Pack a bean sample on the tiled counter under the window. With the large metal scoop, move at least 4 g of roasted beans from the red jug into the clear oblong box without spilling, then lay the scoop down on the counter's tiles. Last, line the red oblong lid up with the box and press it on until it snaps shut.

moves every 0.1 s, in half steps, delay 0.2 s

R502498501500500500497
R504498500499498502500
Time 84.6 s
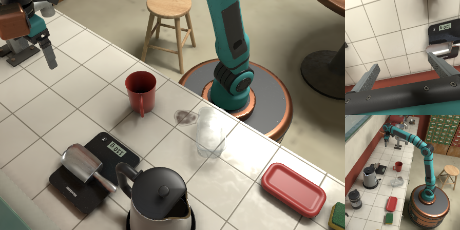C553 R413648408500600500578500438110

R504498500499496502500
R509498495499490506500
R512500492498482510500
R520504489498474514500
R527508484496466518500
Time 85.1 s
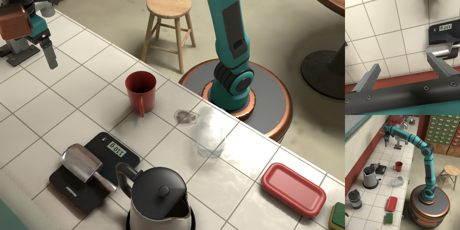C553 R413648408498600499580501440107

R534512478497460521500
R541516472496456523494
R546518470496456524500
R550520468496456524493
R553522465496456524500
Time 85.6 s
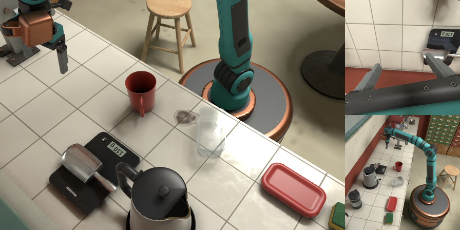C553 R419651404486599496592511462101

R555524461496456524493
R556526459496454524500
R558526458496454524494
R559528456496454524500
R560530455496456524492
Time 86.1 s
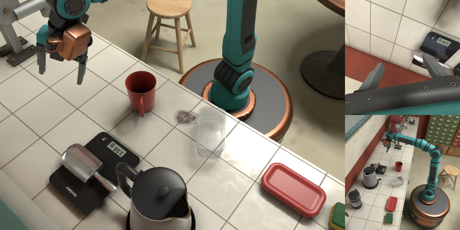C553 R429656396472595486596527491081

R561532453494456524500
R562536451494454524492
R561538448496454523500
R562542445496454523490
R561546442496456523500
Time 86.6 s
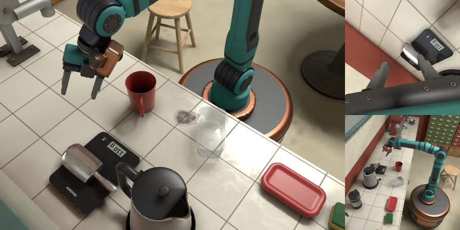C553 R441663387463589473588543519065

R561550438494456524490
R558556434494456524500
R554564428495456522500
R546574427495462520500
R537582422497468516500
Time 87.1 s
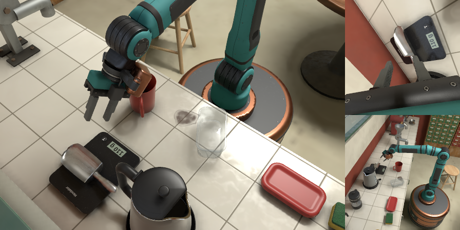C553 R452673374459582459570557543045

R524582427499476513500
R514576434499484508500
R505562450498490504500
R500544465
R498528479
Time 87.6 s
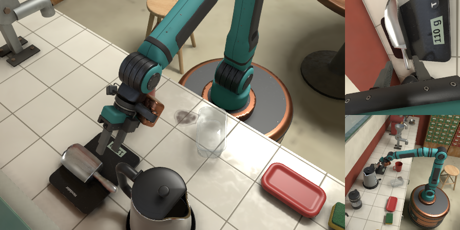C553 R458690359460577450555564554045

hold
hold
hold
hold
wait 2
R501496503
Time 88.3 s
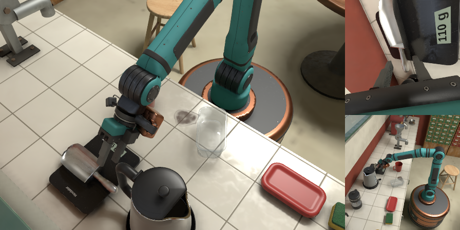C553 R458695356461577449554564555045

R501494503
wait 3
R500498500500500500490
R496504498
R492512494500500500491
R486524487
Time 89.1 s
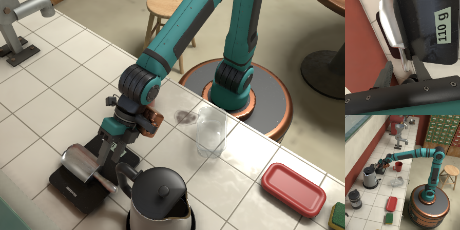C553 R458694356461577449554564555037

R480534480
R478538477
R479536478
R480532480
R486528483
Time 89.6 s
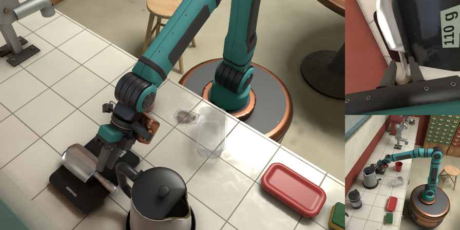C553 R455699353461577449554564555028

R489522486
R492516490
hold
hold
hold
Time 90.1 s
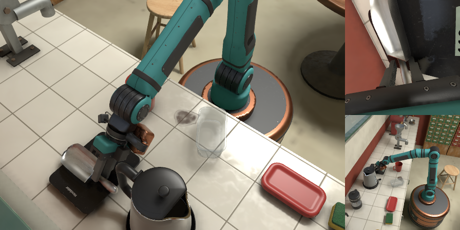C553 R452705349461577449554564555028

R500498500500500500472
hold
hold
hold
hold
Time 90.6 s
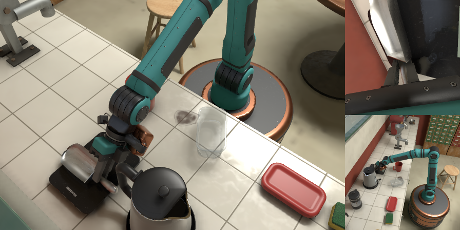C553 R451706349461577449554564555016

hold
R502492505
R501486512
R500470524
R498456539
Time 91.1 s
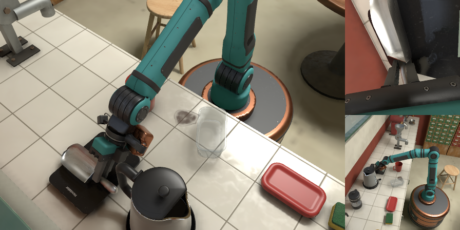C553 R451706349461577449554564555016

R498438558497500501500
R499426574
R501418590496500500500
R500416601494500499500
R502418608492500499500
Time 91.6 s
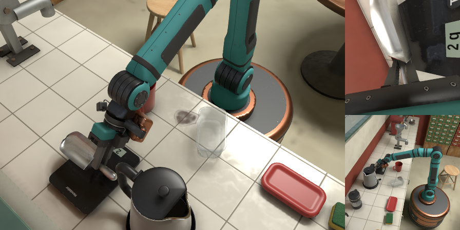C553 R451697357461576448554564554016

R504418614490500498500
R505420614488502497500
R506422617488502497500
R508426618488502497500
R508428618486502496500
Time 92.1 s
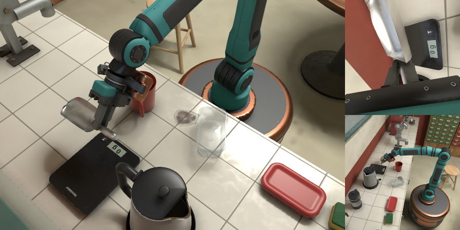C553 R451681378462574444555567550016

R508430618486502496500
R507432620485502495500
R509432620485502495500
R509434620483502494500
R510438610482502496500
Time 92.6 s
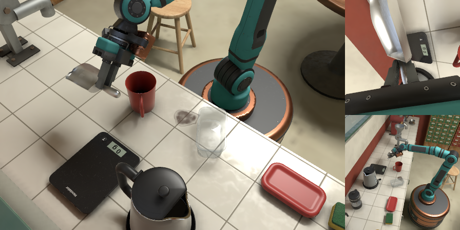C553 R452667401464569437558569543016

R508446598482500496500
R508458574486500496500
R505472553490500498500
R505484528
R502492514
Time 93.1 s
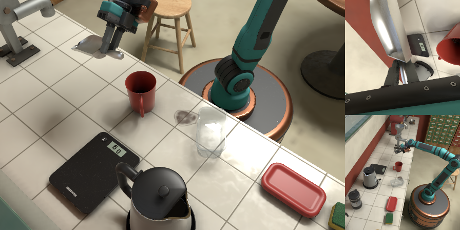C553 R454656423466562429561572534016

hold
hold
hold
R507494499494500493500
R512492497489500486500
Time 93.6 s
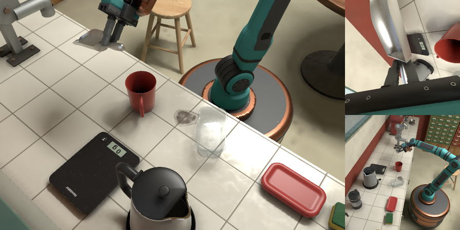C553 R454654426466561428561572532016

R526486492480500476500
R536480488473500468500
R548476486469500462500
R553472484467500461500
R558470482468500459500
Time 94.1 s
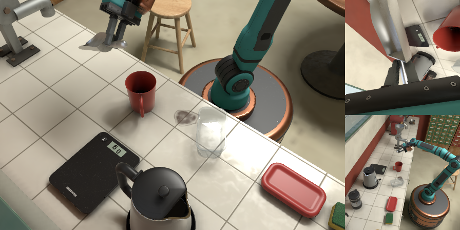C553 R458652425474557422571566524016

R559470481466500458500
R561470481466500458500
R560470483465500460500
R558472482467500461500
R556474483467498461500
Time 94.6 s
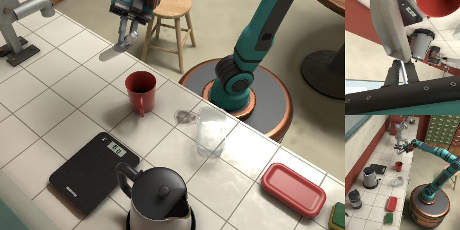C553 R470647421488543410587547511016

R553480484468498459500
R548486486467498461500
R537502490470500464500
R524520495473500468500
R511540500480500476500
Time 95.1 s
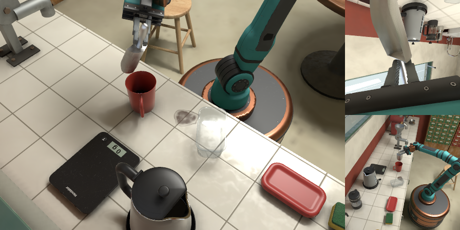C553 R480643417498523403597523503016

R502556505484500482500
R497564507489500486500
R495568506490500489500
R495566506492500490500
R495564506493500490500
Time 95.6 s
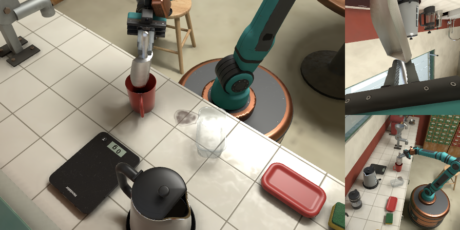C553 R482652417500510401600508501016

R498558505
R499548502498500495500
R502542501
R502536501
R504534502
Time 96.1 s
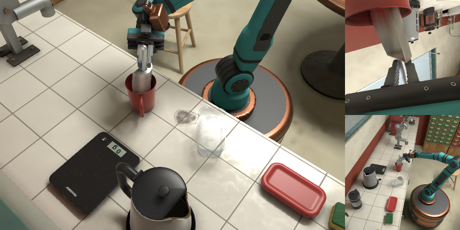C553 R481665418500507400600503500016

R504534500
R505530498504500506500
R509526495509500513500
R515516491518500523500
R519508487525500531500
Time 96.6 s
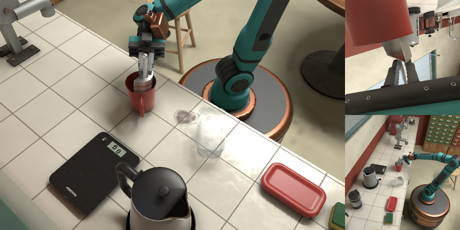C553 R481672418500507400600504501016

R525498483532500536500
R529492480533500539500
R530486478531500538500
R532484477529500537500
R532484477529500537500
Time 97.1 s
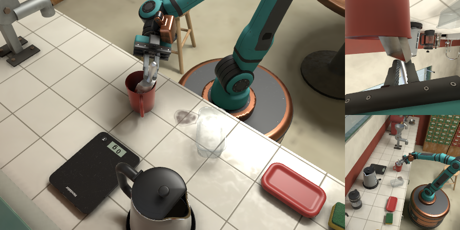C553 R485673414497525403597525503016

R532486477531500538500
R532492477530500540500
R531500479530500540500
R531506479532500541500
R531508481532500541500
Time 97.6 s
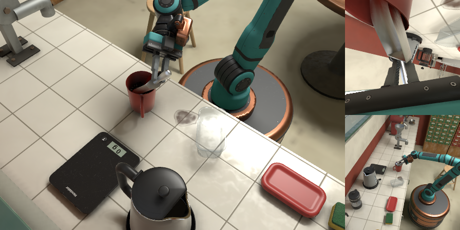C553 R491671409488543411587548511016

R528512482532500541500
R525514483532500541500
R522518486532500541500
R517520488532500541500
R513522491532498541500
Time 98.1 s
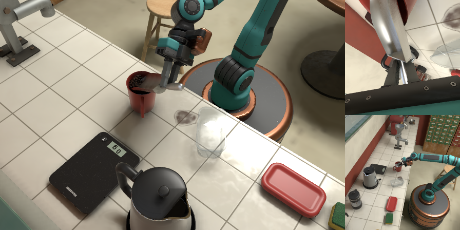C553 R497674405473557422571567525016

R510526493532498541500
R509526495532498541500
R505526498531500538500
R502524501531500538500
R497522503532500541500
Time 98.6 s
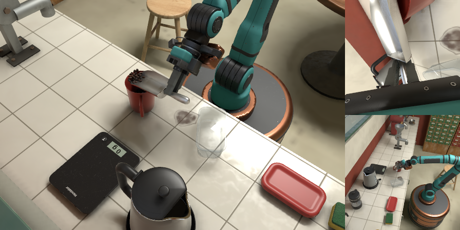C553 R499680403457563436550576541016

R493520506532500541500
R490518508533500543500
R489514510533500543500
R486512511531500543500
R489506510527500537500
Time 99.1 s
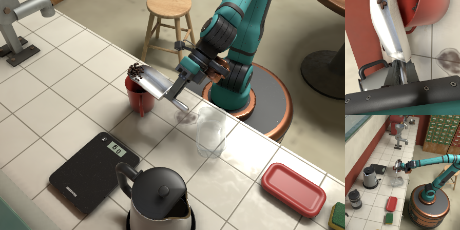C553 R498685404439562450529576559016

R490504508522500530500
hold
R497500503508500510500
hold
R501498503
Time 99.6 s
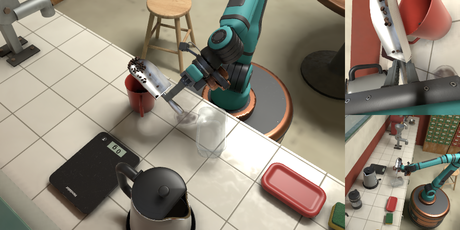C553 R496686405427555459513570570016

hold
hold
hold
hold
hold
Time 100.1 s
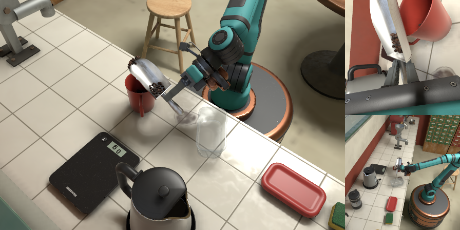C553 R496686406426554460512569571016

hold
hold
R504496500
R509496500498498499500
R519494497499496497500
R528492497498492495500
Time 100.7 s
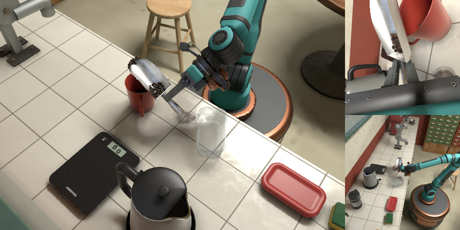C553 R496686405426555460512569571016

R537490495499488493500
R547490493498484490500
R559488491497480488500
R568488489496478485500
R578488487495474482500
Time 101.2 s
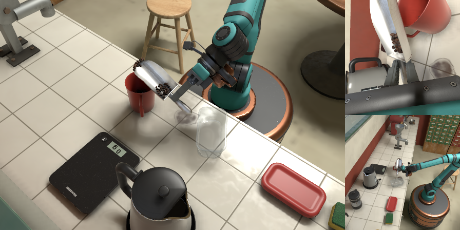C553 R503685404432557454511569571016

R585490488495472482500
R590490486494470480500
R592492487494468480500
R594492486494468480500
R594492486496468480500
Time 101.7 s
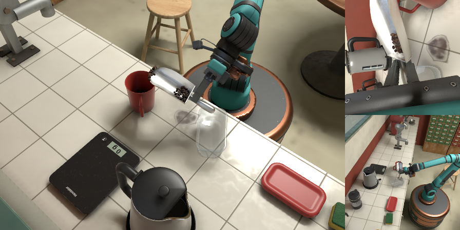C553 R519684402448563442506571570016

R594494486494468480500
R596494486494468480500
R596498486494468480500
R595498488494468480500
R593500487496468480500
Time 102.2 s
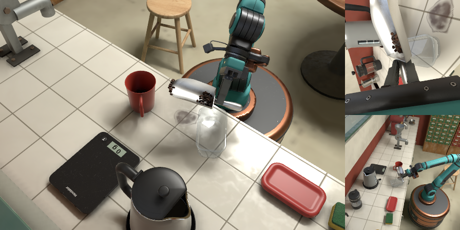C553 R537683399471566430501573568016

R593502489496470480500
R589508488496470480500
R584510490495472482500
R572512491496476485500
R562512493495480487500
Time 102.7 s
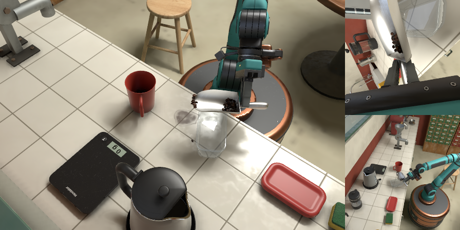C553 R555683396495566425497575566016

R551512494497484488500
R541512497498486490500
R529510498
R521508498499494497500
R512506499
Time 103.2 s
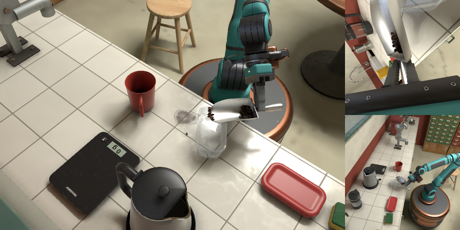C553 R566686395511564424496577564016

hold
hold
hold
hold
R499496502501500494500
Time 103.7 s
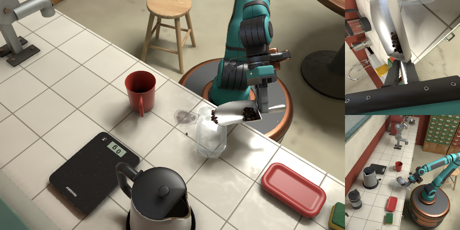C553 R568687395513563424495577563016

R497494501501500487500
R494488499504500476500
R490484498507500466500
R487480499508500458500
R486480498507500455500
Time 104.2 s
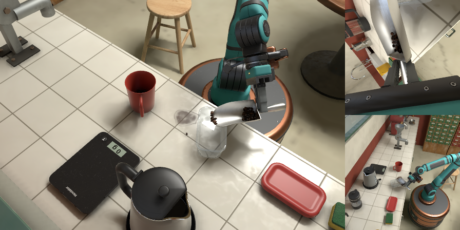C553 R568686395518563425502576564016

R484478497506500457500
R482478496506500459500
R480476495505498460500
R477478496504498462500
R477476496505500465500
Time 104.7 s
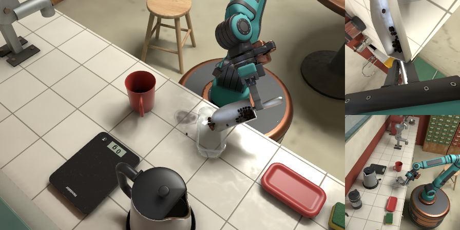C553 R565683394536559428524569568016

R476478496505500465500
R476476496505500465500
R475478497505500465500
R473476497506500463500
R470474498507500461500
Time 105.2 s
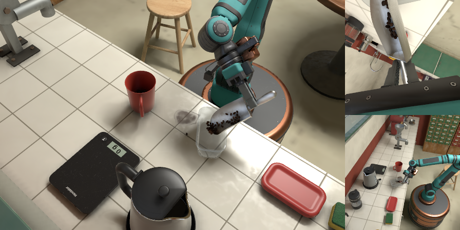C553 R560678393551550430540558571016

R465470495508498458500
R459466493507498455500
R456466487512500453500
R454468479520500452500
R455474464531502455500
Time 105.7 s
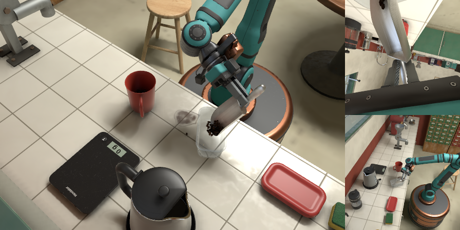C553 R553673392564537432554541574016

R458482448545502459500
R460492434558500463500
R460502427567500464500
R459510426569500463500
R458516428570500461500
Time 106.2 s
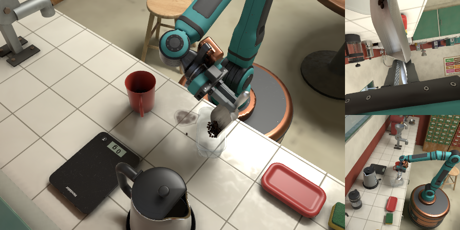C553 R544669383574534442562502579016

R455520434568498456500
R453524439565498453500
R447526443560498446500
R444528449555498441500
R441528451551498435500
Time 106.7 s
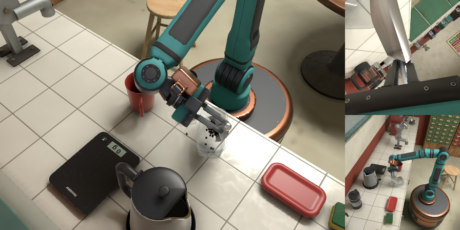C553 R535673369585535460553448567016

R442528454546498431500
R443526461540498430500
R448526470533498432500
R456520480524500443500
R470516489514500458500
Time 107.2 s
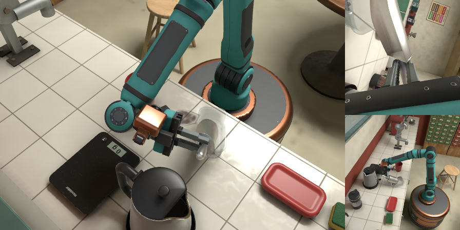C553 R523679359595505469519412543016

R485508495507500475500
R495502498503500488500
hold
hold
hold
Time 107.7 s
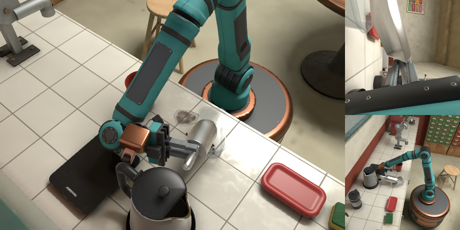C553 R518682357594485468497406535016

hold
R507494503498500510500
R516488507493500521500
R532476517484500541500
R548466526476502557500
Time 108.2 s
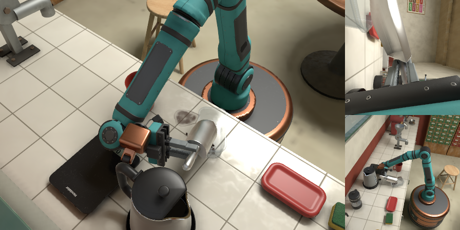C553 R518682357594487468499407536016

R558458537466502570500
R565448547457502575500
R563442555451502574500
R559434559447502573500
R544430568453502571500
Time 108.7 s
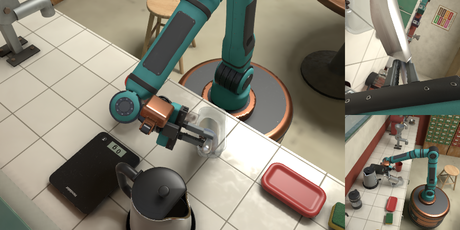C553 R528675363592520467536423553016

R526428580462502570500
R498432598476504568500
R475440614487506567500
R458450626496508562500
R449460633500508559500
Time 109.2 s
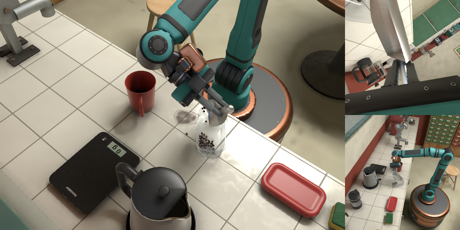C553 R534662378574551456564466569016

R441472636500508557500
R435482635499508556500
R425494633499508555500
R417506631501508555500
R408518625501508555500
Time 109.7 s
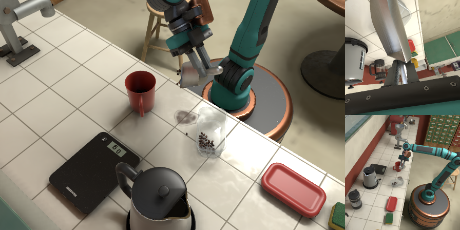C553 R523655405545574451576497565016

R403528618502510554500
R400538609501508551500
R401542598501508547500
R417540577501506538500
R438530555501506527500
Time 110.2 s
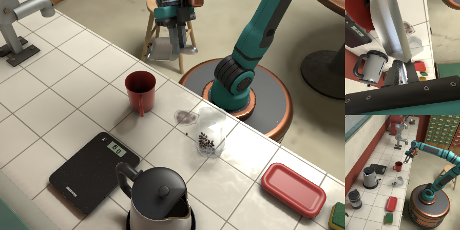C553 R505660428513585448575526561016

R464520532502504516500
hold
hold
hold
hold
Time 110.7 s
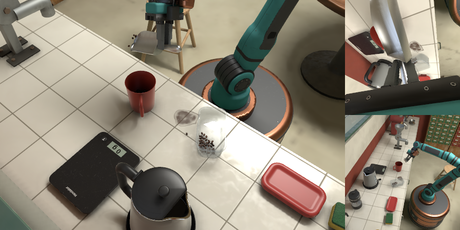C553 R494665437498586449572537559016

hold
hold
hold
R490500507499500506500
R475504513500502511500
R448514523499502522500
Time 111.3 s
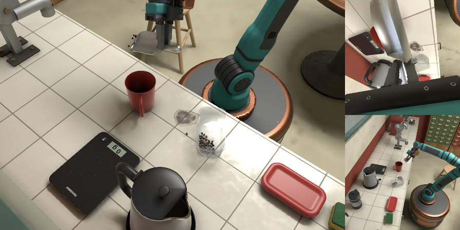C553 R494665437498586449572537559016

R419526534500504529500
R397542543500506533500
R384558548500506535500
R380574551500506533500
R383588550501506531500
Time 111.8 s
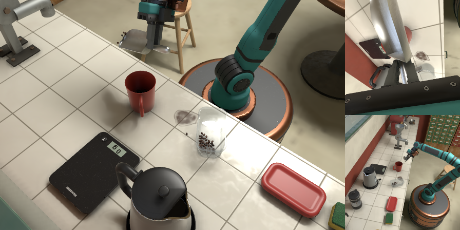C553 R484669442486584448567547558016

R391598547500506529500
R401608543500504524500
R415614538500504520500
R428616533502504516500
R446606526
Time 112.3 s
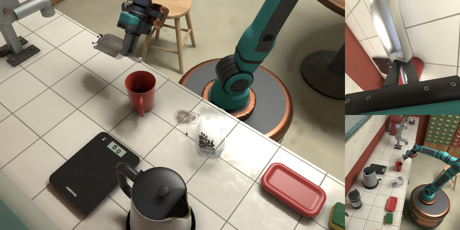C553 R461686451468579448558560555016

R465590519501502507500
R482566511
R493546506
R498526504
R501516503
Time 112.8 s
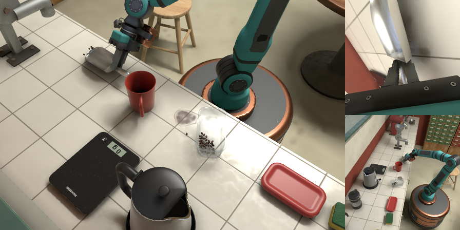C553 R450707455461577449554564555016

hold
R500502500500500500512
hold
hold
hold
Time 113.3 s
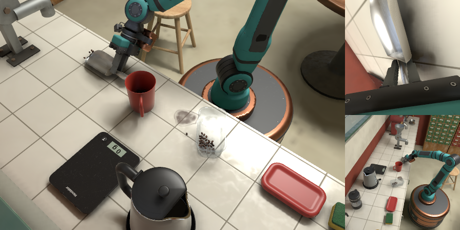C553 R450710456461577449554564555028

hold
hold
hold
hold
hold
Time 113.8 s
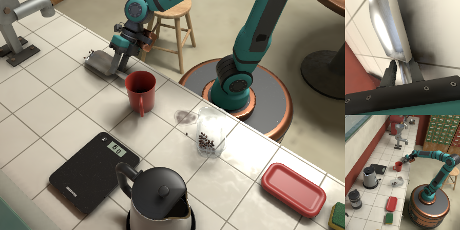C553 R449710456461577449554564555028

R502498501
R503494503
R506488507
R512476512
R519464515500500500511
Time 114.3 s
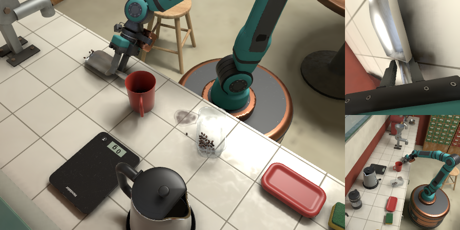C553 R450710456461577449554564555028

R532448512499498497500
R542432504501498494522
R558422484503496488500
R569416463505496485509
R584418441504494482500
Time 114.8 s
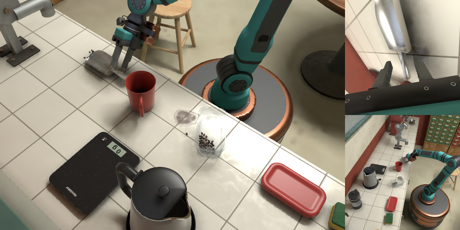C553 R454703458462577449554563555050

R594422428503492479509
R601430418504492477500
R606436412504492477509
R609444409504492477500
R613450406504492477508
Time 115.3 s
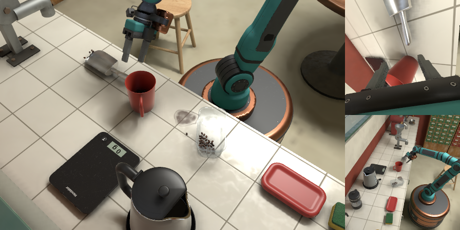C553 R470688447474583450560554559068

R613454404504492477500
R613460404504492477508
R616464403503492479500
R616470403503492479508
R617476401501492478500
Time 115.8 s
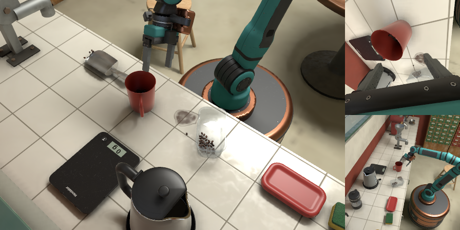C553 R491678428489587453564543564093

R618480400502492477509
R620486400502492477500
R620492400504492477500
R620496400504490477500
R618502400504490477500
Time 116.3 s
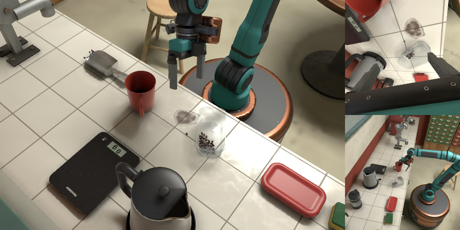C553 R514673408503589455567532568110

R618508400501492478500
R618512400501492478500
R620518400501492478500
R620522400504492477500
R617528401503492479500
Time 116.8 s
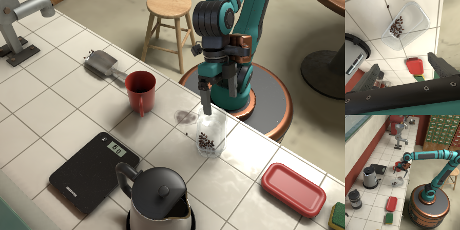C553 R537674388518589458567521572110

R616534403503494479500
R613540404503494479500
R613546406503494479500
R607554408502494481500
R602562414501494483500
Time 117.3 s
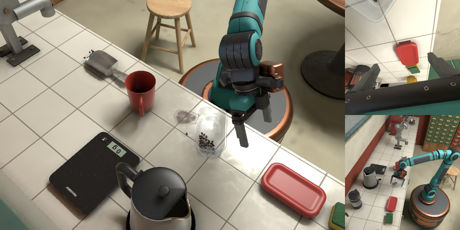C553 R560679369531587462565510575110

R588564426500496485500
R574562439500496489500
R551550455
R535538472500498496500
R517520486
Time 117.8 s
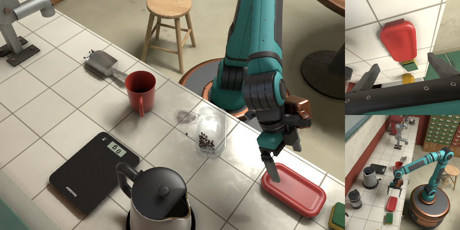C553 R580691352541584465564501577110

hold
hold
hold
R503506499
R505516498
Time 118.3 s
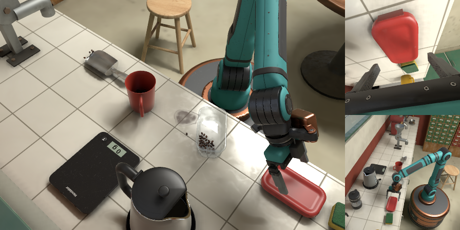C553 R584696348543583465563500578110

R510532493
R513544491
R515550491
R513550491
R511544494
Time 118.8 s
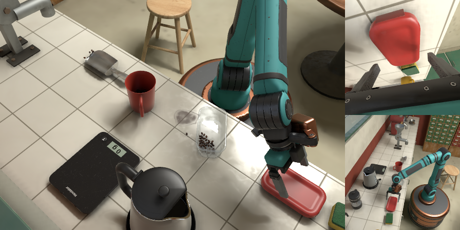C553 R585700347543583465563500578110

R509538495
R505528498
R504518500
R502510501
hold
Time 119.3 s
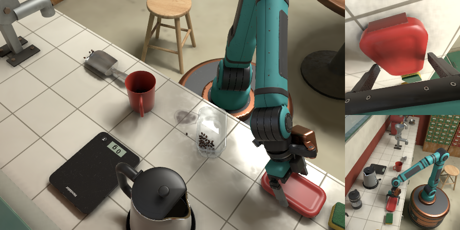C553 R588710345543583465563500578110

hold
R499496502500498500460
R499496502500498500460
R499496502500500500460
R499498502500500500490
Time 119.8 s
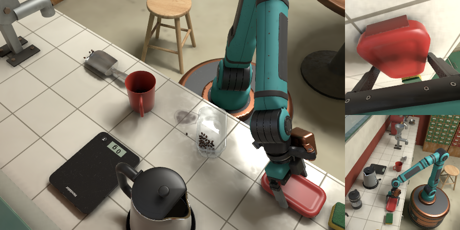C553 R588711345543583465563500578097

R501498503500500500490
R501498503498500499490
hold
hold
R499498502500500500500
hold
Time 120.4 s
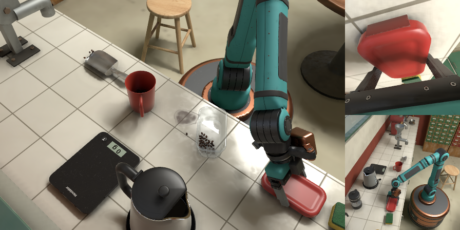C553 R588711345544583465562500578097

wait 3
R498490504
R498482505
R491462509500502500500
R484446515500504500500
R471426526498512499500
R456416539497518501500
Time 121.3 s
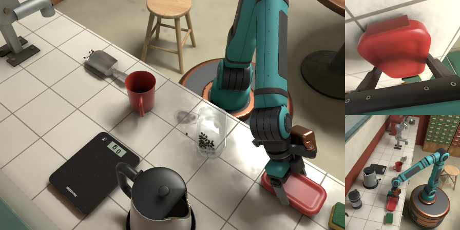C553 R587708345544583465563500578097

R439414553496528500500
R426418563496536500500
R416432570496544500500
R411444572496548500500
R410456573496548500500
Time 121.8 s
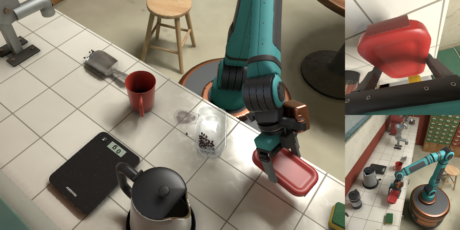C553 R577693354537582457575501567097

R409464575496548500500
R409474575495550502500
R409480575495550502500
R409486575495550502500
R409492575496550500500
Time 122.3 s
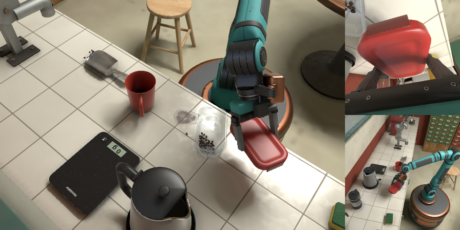C553 R558685369521580444592502538097

R410500573496550500500
R413508571497548501500
R423516564497544503500
R435522556497538501500
R451524541497528501500
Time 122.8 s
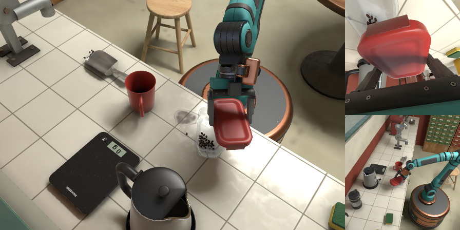C553 R541685383501578438600503505097

R467522529499518502500
R482514516499510502500
hold
hold
R499498502
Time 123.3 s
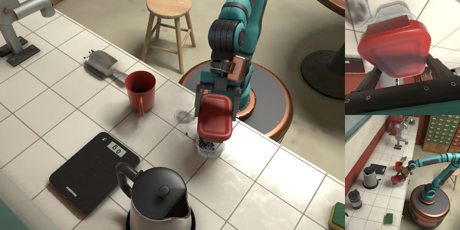C553 R532689390491577437599503489097

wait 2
R500506500
R500516500
R500526500
R500532500
R501532498
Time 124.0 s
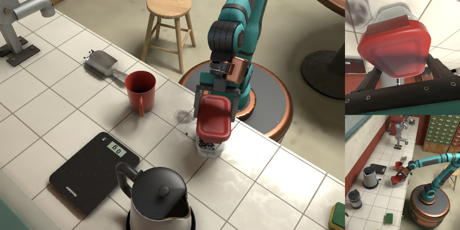C553 R532690390490577437599504489097

R500528496
R501518492
R500508489
R500502489502500501500
R500502489505502502500
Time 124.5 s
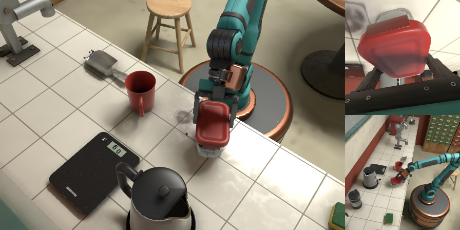C553 R532696389490577437599503489097

R501504492508502506500
R500506496512500508500
R501506498512500508500
R500504500510500507500
R501504503506500505500
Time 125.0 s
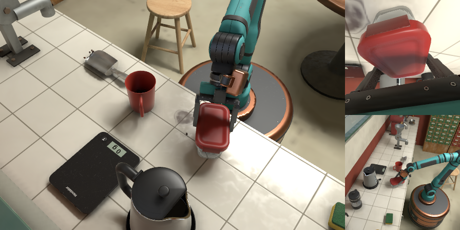C553 R532697387488580441599507489097

R498504504
R497502503
R495502502
R495500502
R494500504501500498500
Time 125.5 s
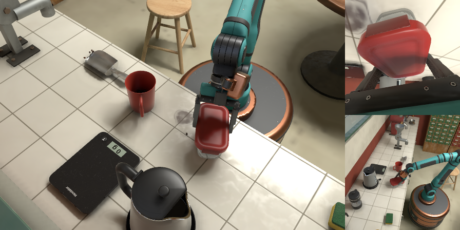C553 R531699387486582445599510489097

R497502503501500494500
R497504503500500489500
R499506502499500487500
R499506502498500486500
R502508501499500488500
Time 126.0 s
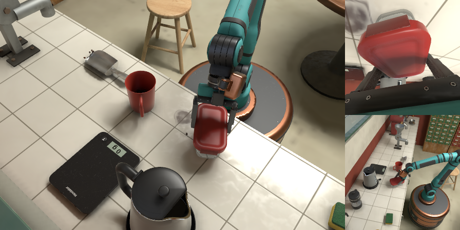C553 R530699387489583445599506489097

R502512501
R502514501
R501514503
R501518503
R501520503
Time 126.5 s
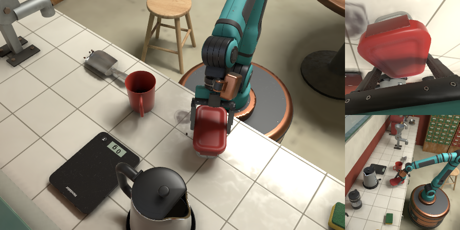C553 R530701387494583444599500489097

hold
R500518500
hold
hold
hold
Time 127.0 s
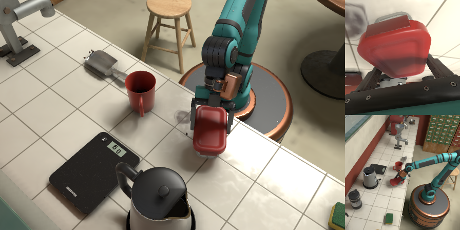C553 R530701387494582444599500489097

R500508500
R500500500501500498513
R500498500
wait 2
R501498503
hold
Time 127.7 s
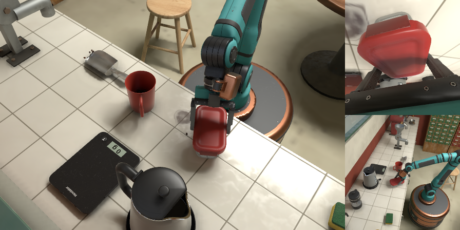C553 R530701387494583444599499489097

R501496503
R501490503
R501480503
R502464505
R503448508
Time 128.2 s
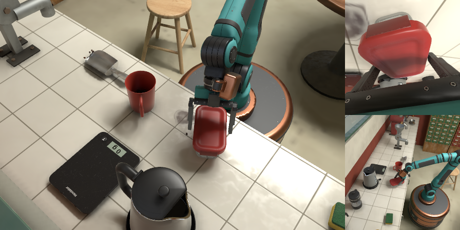C553 R530701387494583444599499489110

R502434510
R503422512
R503412519
R504400526
R504394535
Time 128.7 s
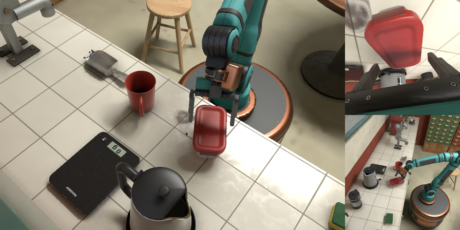C553 R530691389494583444599499489110

R505390537
R504392539
R504400535
R505420528
R504442520
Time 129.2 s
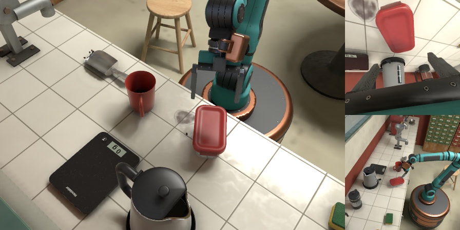C553 R531671395494583444599499489110

R503468512
hold
R501494503
hold
hold
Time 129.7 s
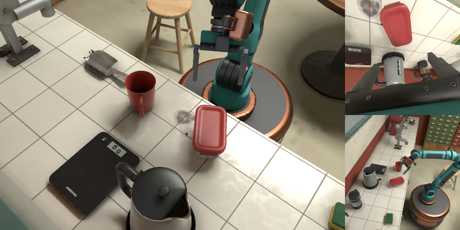C553 R531660399494583444599499489110

hold
R500500500501496503496
R500500500503492503485
R498504499505482504500
R496508498506472505489
R492514499510462507500
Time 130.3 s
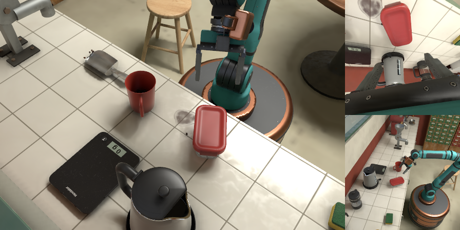C553 R531660399495583444600500491095

R488518497513454510490
R486522496515448511500
R484526497515446511490
R482530496515446511500
R480532495513446510490
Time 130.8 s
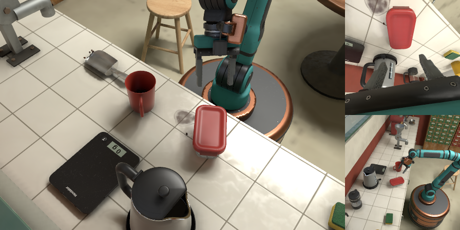C553 R530662398504586450598505516074

R478534495513446510500
R478534495515444511490
R477536496515444511500
R476538496514444513489
R476540496514446513500
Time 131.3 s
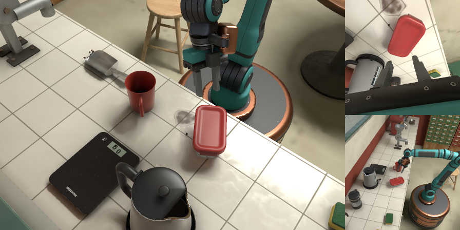C553 R525669397514591462585509553044

R474544495514446513491
R474546495515446511500
R473550497515446511500
R471552496515446511500
R471558496515446511500
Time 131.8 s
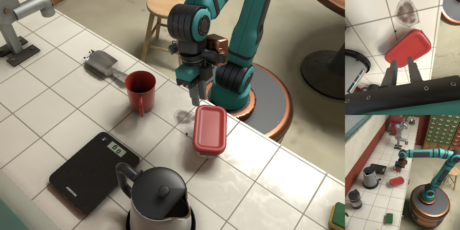C553 R520678396518596477557509581024

R472566494513450510500
R475576493513454510500
R479578493509462509500
R485574495507472508500
R491560496505482504500
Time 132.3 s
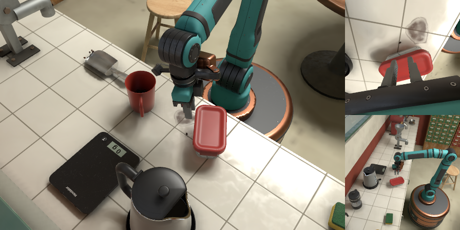C553 R514690394516598493524503597024

R495544498
R498526499
hold
hold
hold
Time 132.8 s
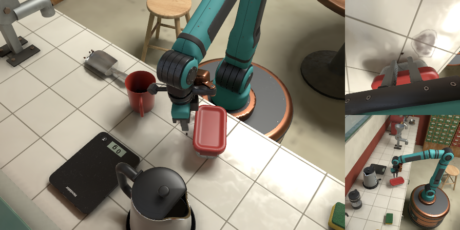C553 R512703393514599499511500599024

R502504501500500500497
R502512501500500500496
R506526501
R508536501
R508540501
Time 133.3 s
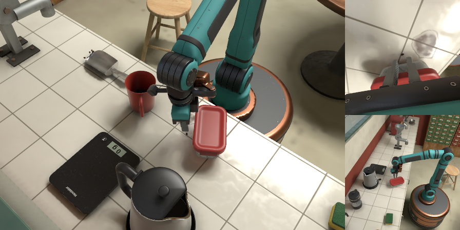C553 R512704393514599499511500599020

R506538501
R506532501
R505526502
R504518502
R502510501
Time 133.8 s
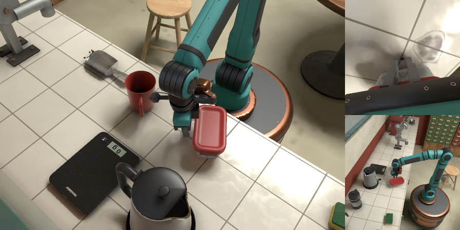C553 R513711393514599499511500599020

hold
hold
R501500503500500500497
hold
R501498503500500500497
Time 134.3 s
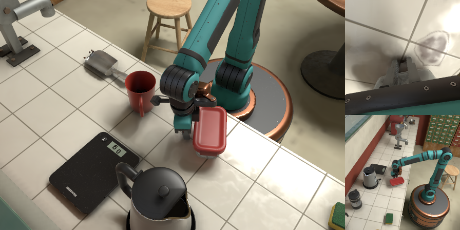C553 R514714393514599499511500599020

hold
R500498500500500500497
hold
R500498500500500500497
hold
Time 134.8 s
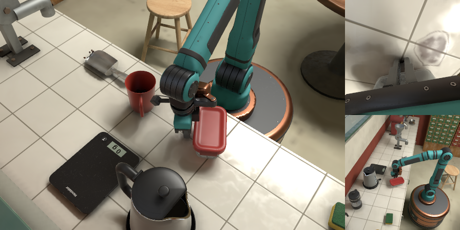C553 R514714393514599499511500599011

R501498503
R501494503
R499488502
R497476501
R497466503
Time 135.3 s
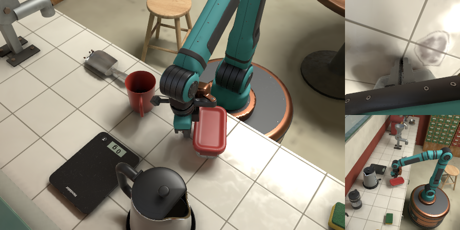C553 R514714393514599499511500599006

R495452502
R494444504
R494446504
R495456502
R497472501
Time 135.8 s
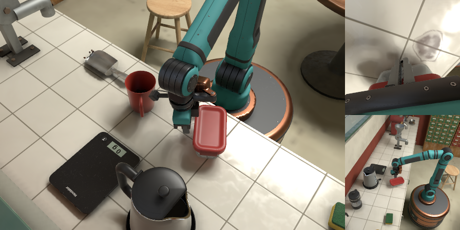C553 R513707393514599499511500599006

hold
hold
R501496503
hold
hold
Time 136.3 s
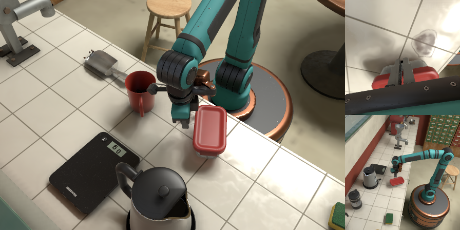C553 R512702393514599499511500599006

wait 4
R499490502
R498480504
R492460507
R487444514
R475428522498500499500
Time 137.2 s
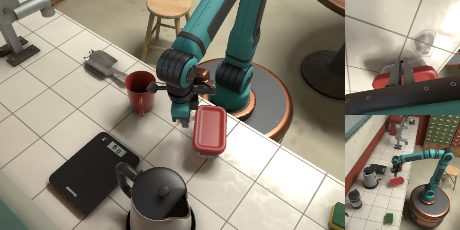C553 R512700393514599499511500599006

R464418530
R451416541499500497500
R440420550
R432432557500500496500
R426442561
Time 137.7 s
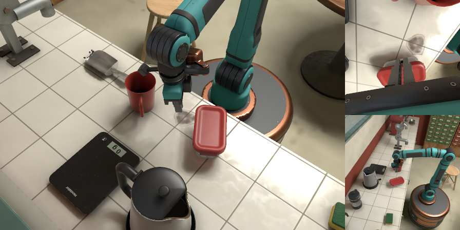C553 R505686398515599498511500599006

R420456565500500496500
R417466568
R414482569502500496500
R416496570502500496500
R425516565
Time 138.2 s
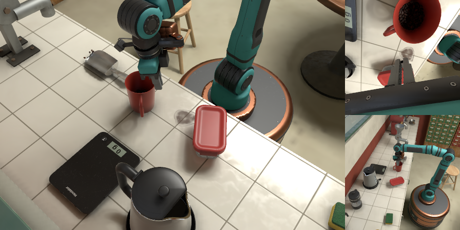C553 R490676411518598497511501599006

R435532556501500498500
R455548541501500498500
R472558529
R491562516
R503562508
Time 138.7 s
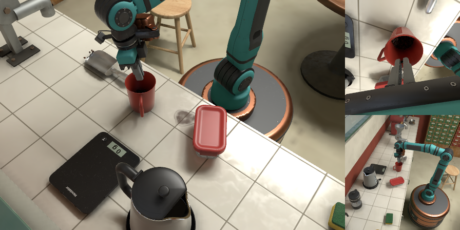C553 R476681422521598497511500599006

R510562502
R513560501
R512554499
R511544500
R509532500
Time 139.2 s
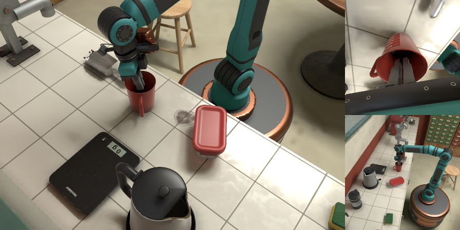C553 R477694423521598498511500599006

R506522501500500500520
hold
hold
hold
hold
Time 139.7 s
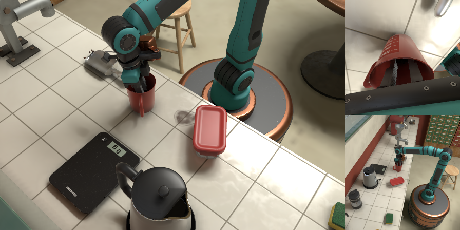C553 R478700423521598498511500599026

R502498501
hold
hold
R502490501
R497478501
R493456501
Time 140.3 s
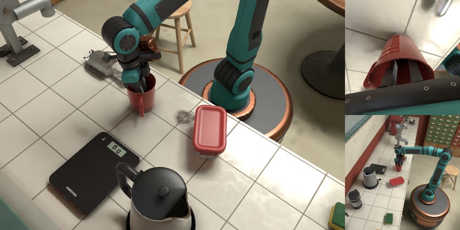C553 R478700423521598498511500599026

R488438503
R485422504
R485412504497500501540
R490412507492500503540
R496414509486502507540
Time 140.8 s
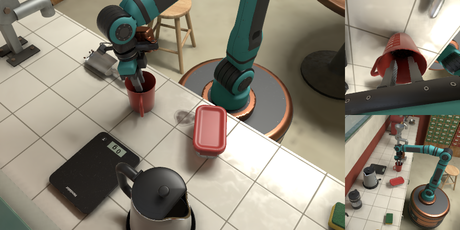C553 R476690423521598498511500599026

R506418516477502512540
R513422519467504514534
R521426522461504518500
R522430523459504519500
R522434523459504519500
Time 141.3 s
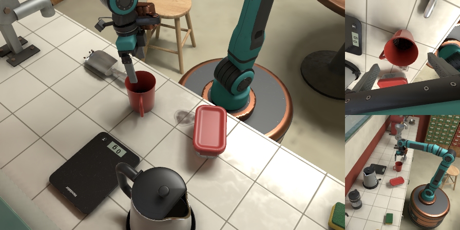C553 R475673426515598484512514598110

R521438521461504518500
R517450516469504515500
R512464512478504510500
R507480508489502506500
hold
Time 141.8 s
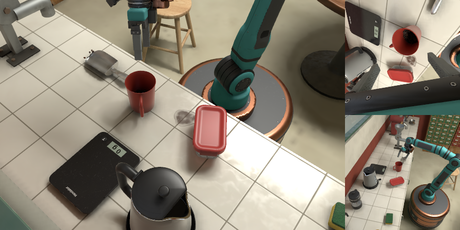C553 R479661430503591459511540591110

hold
hold
hold
hold
hold
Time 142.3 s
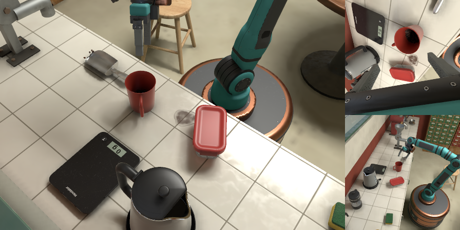C553 R480660430501590456511544589110

hold
hold
hold
hold
hold
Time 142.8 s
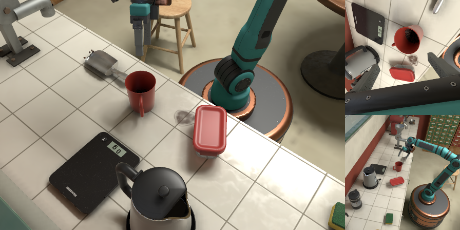C553 R480660430501590456511544589110

done
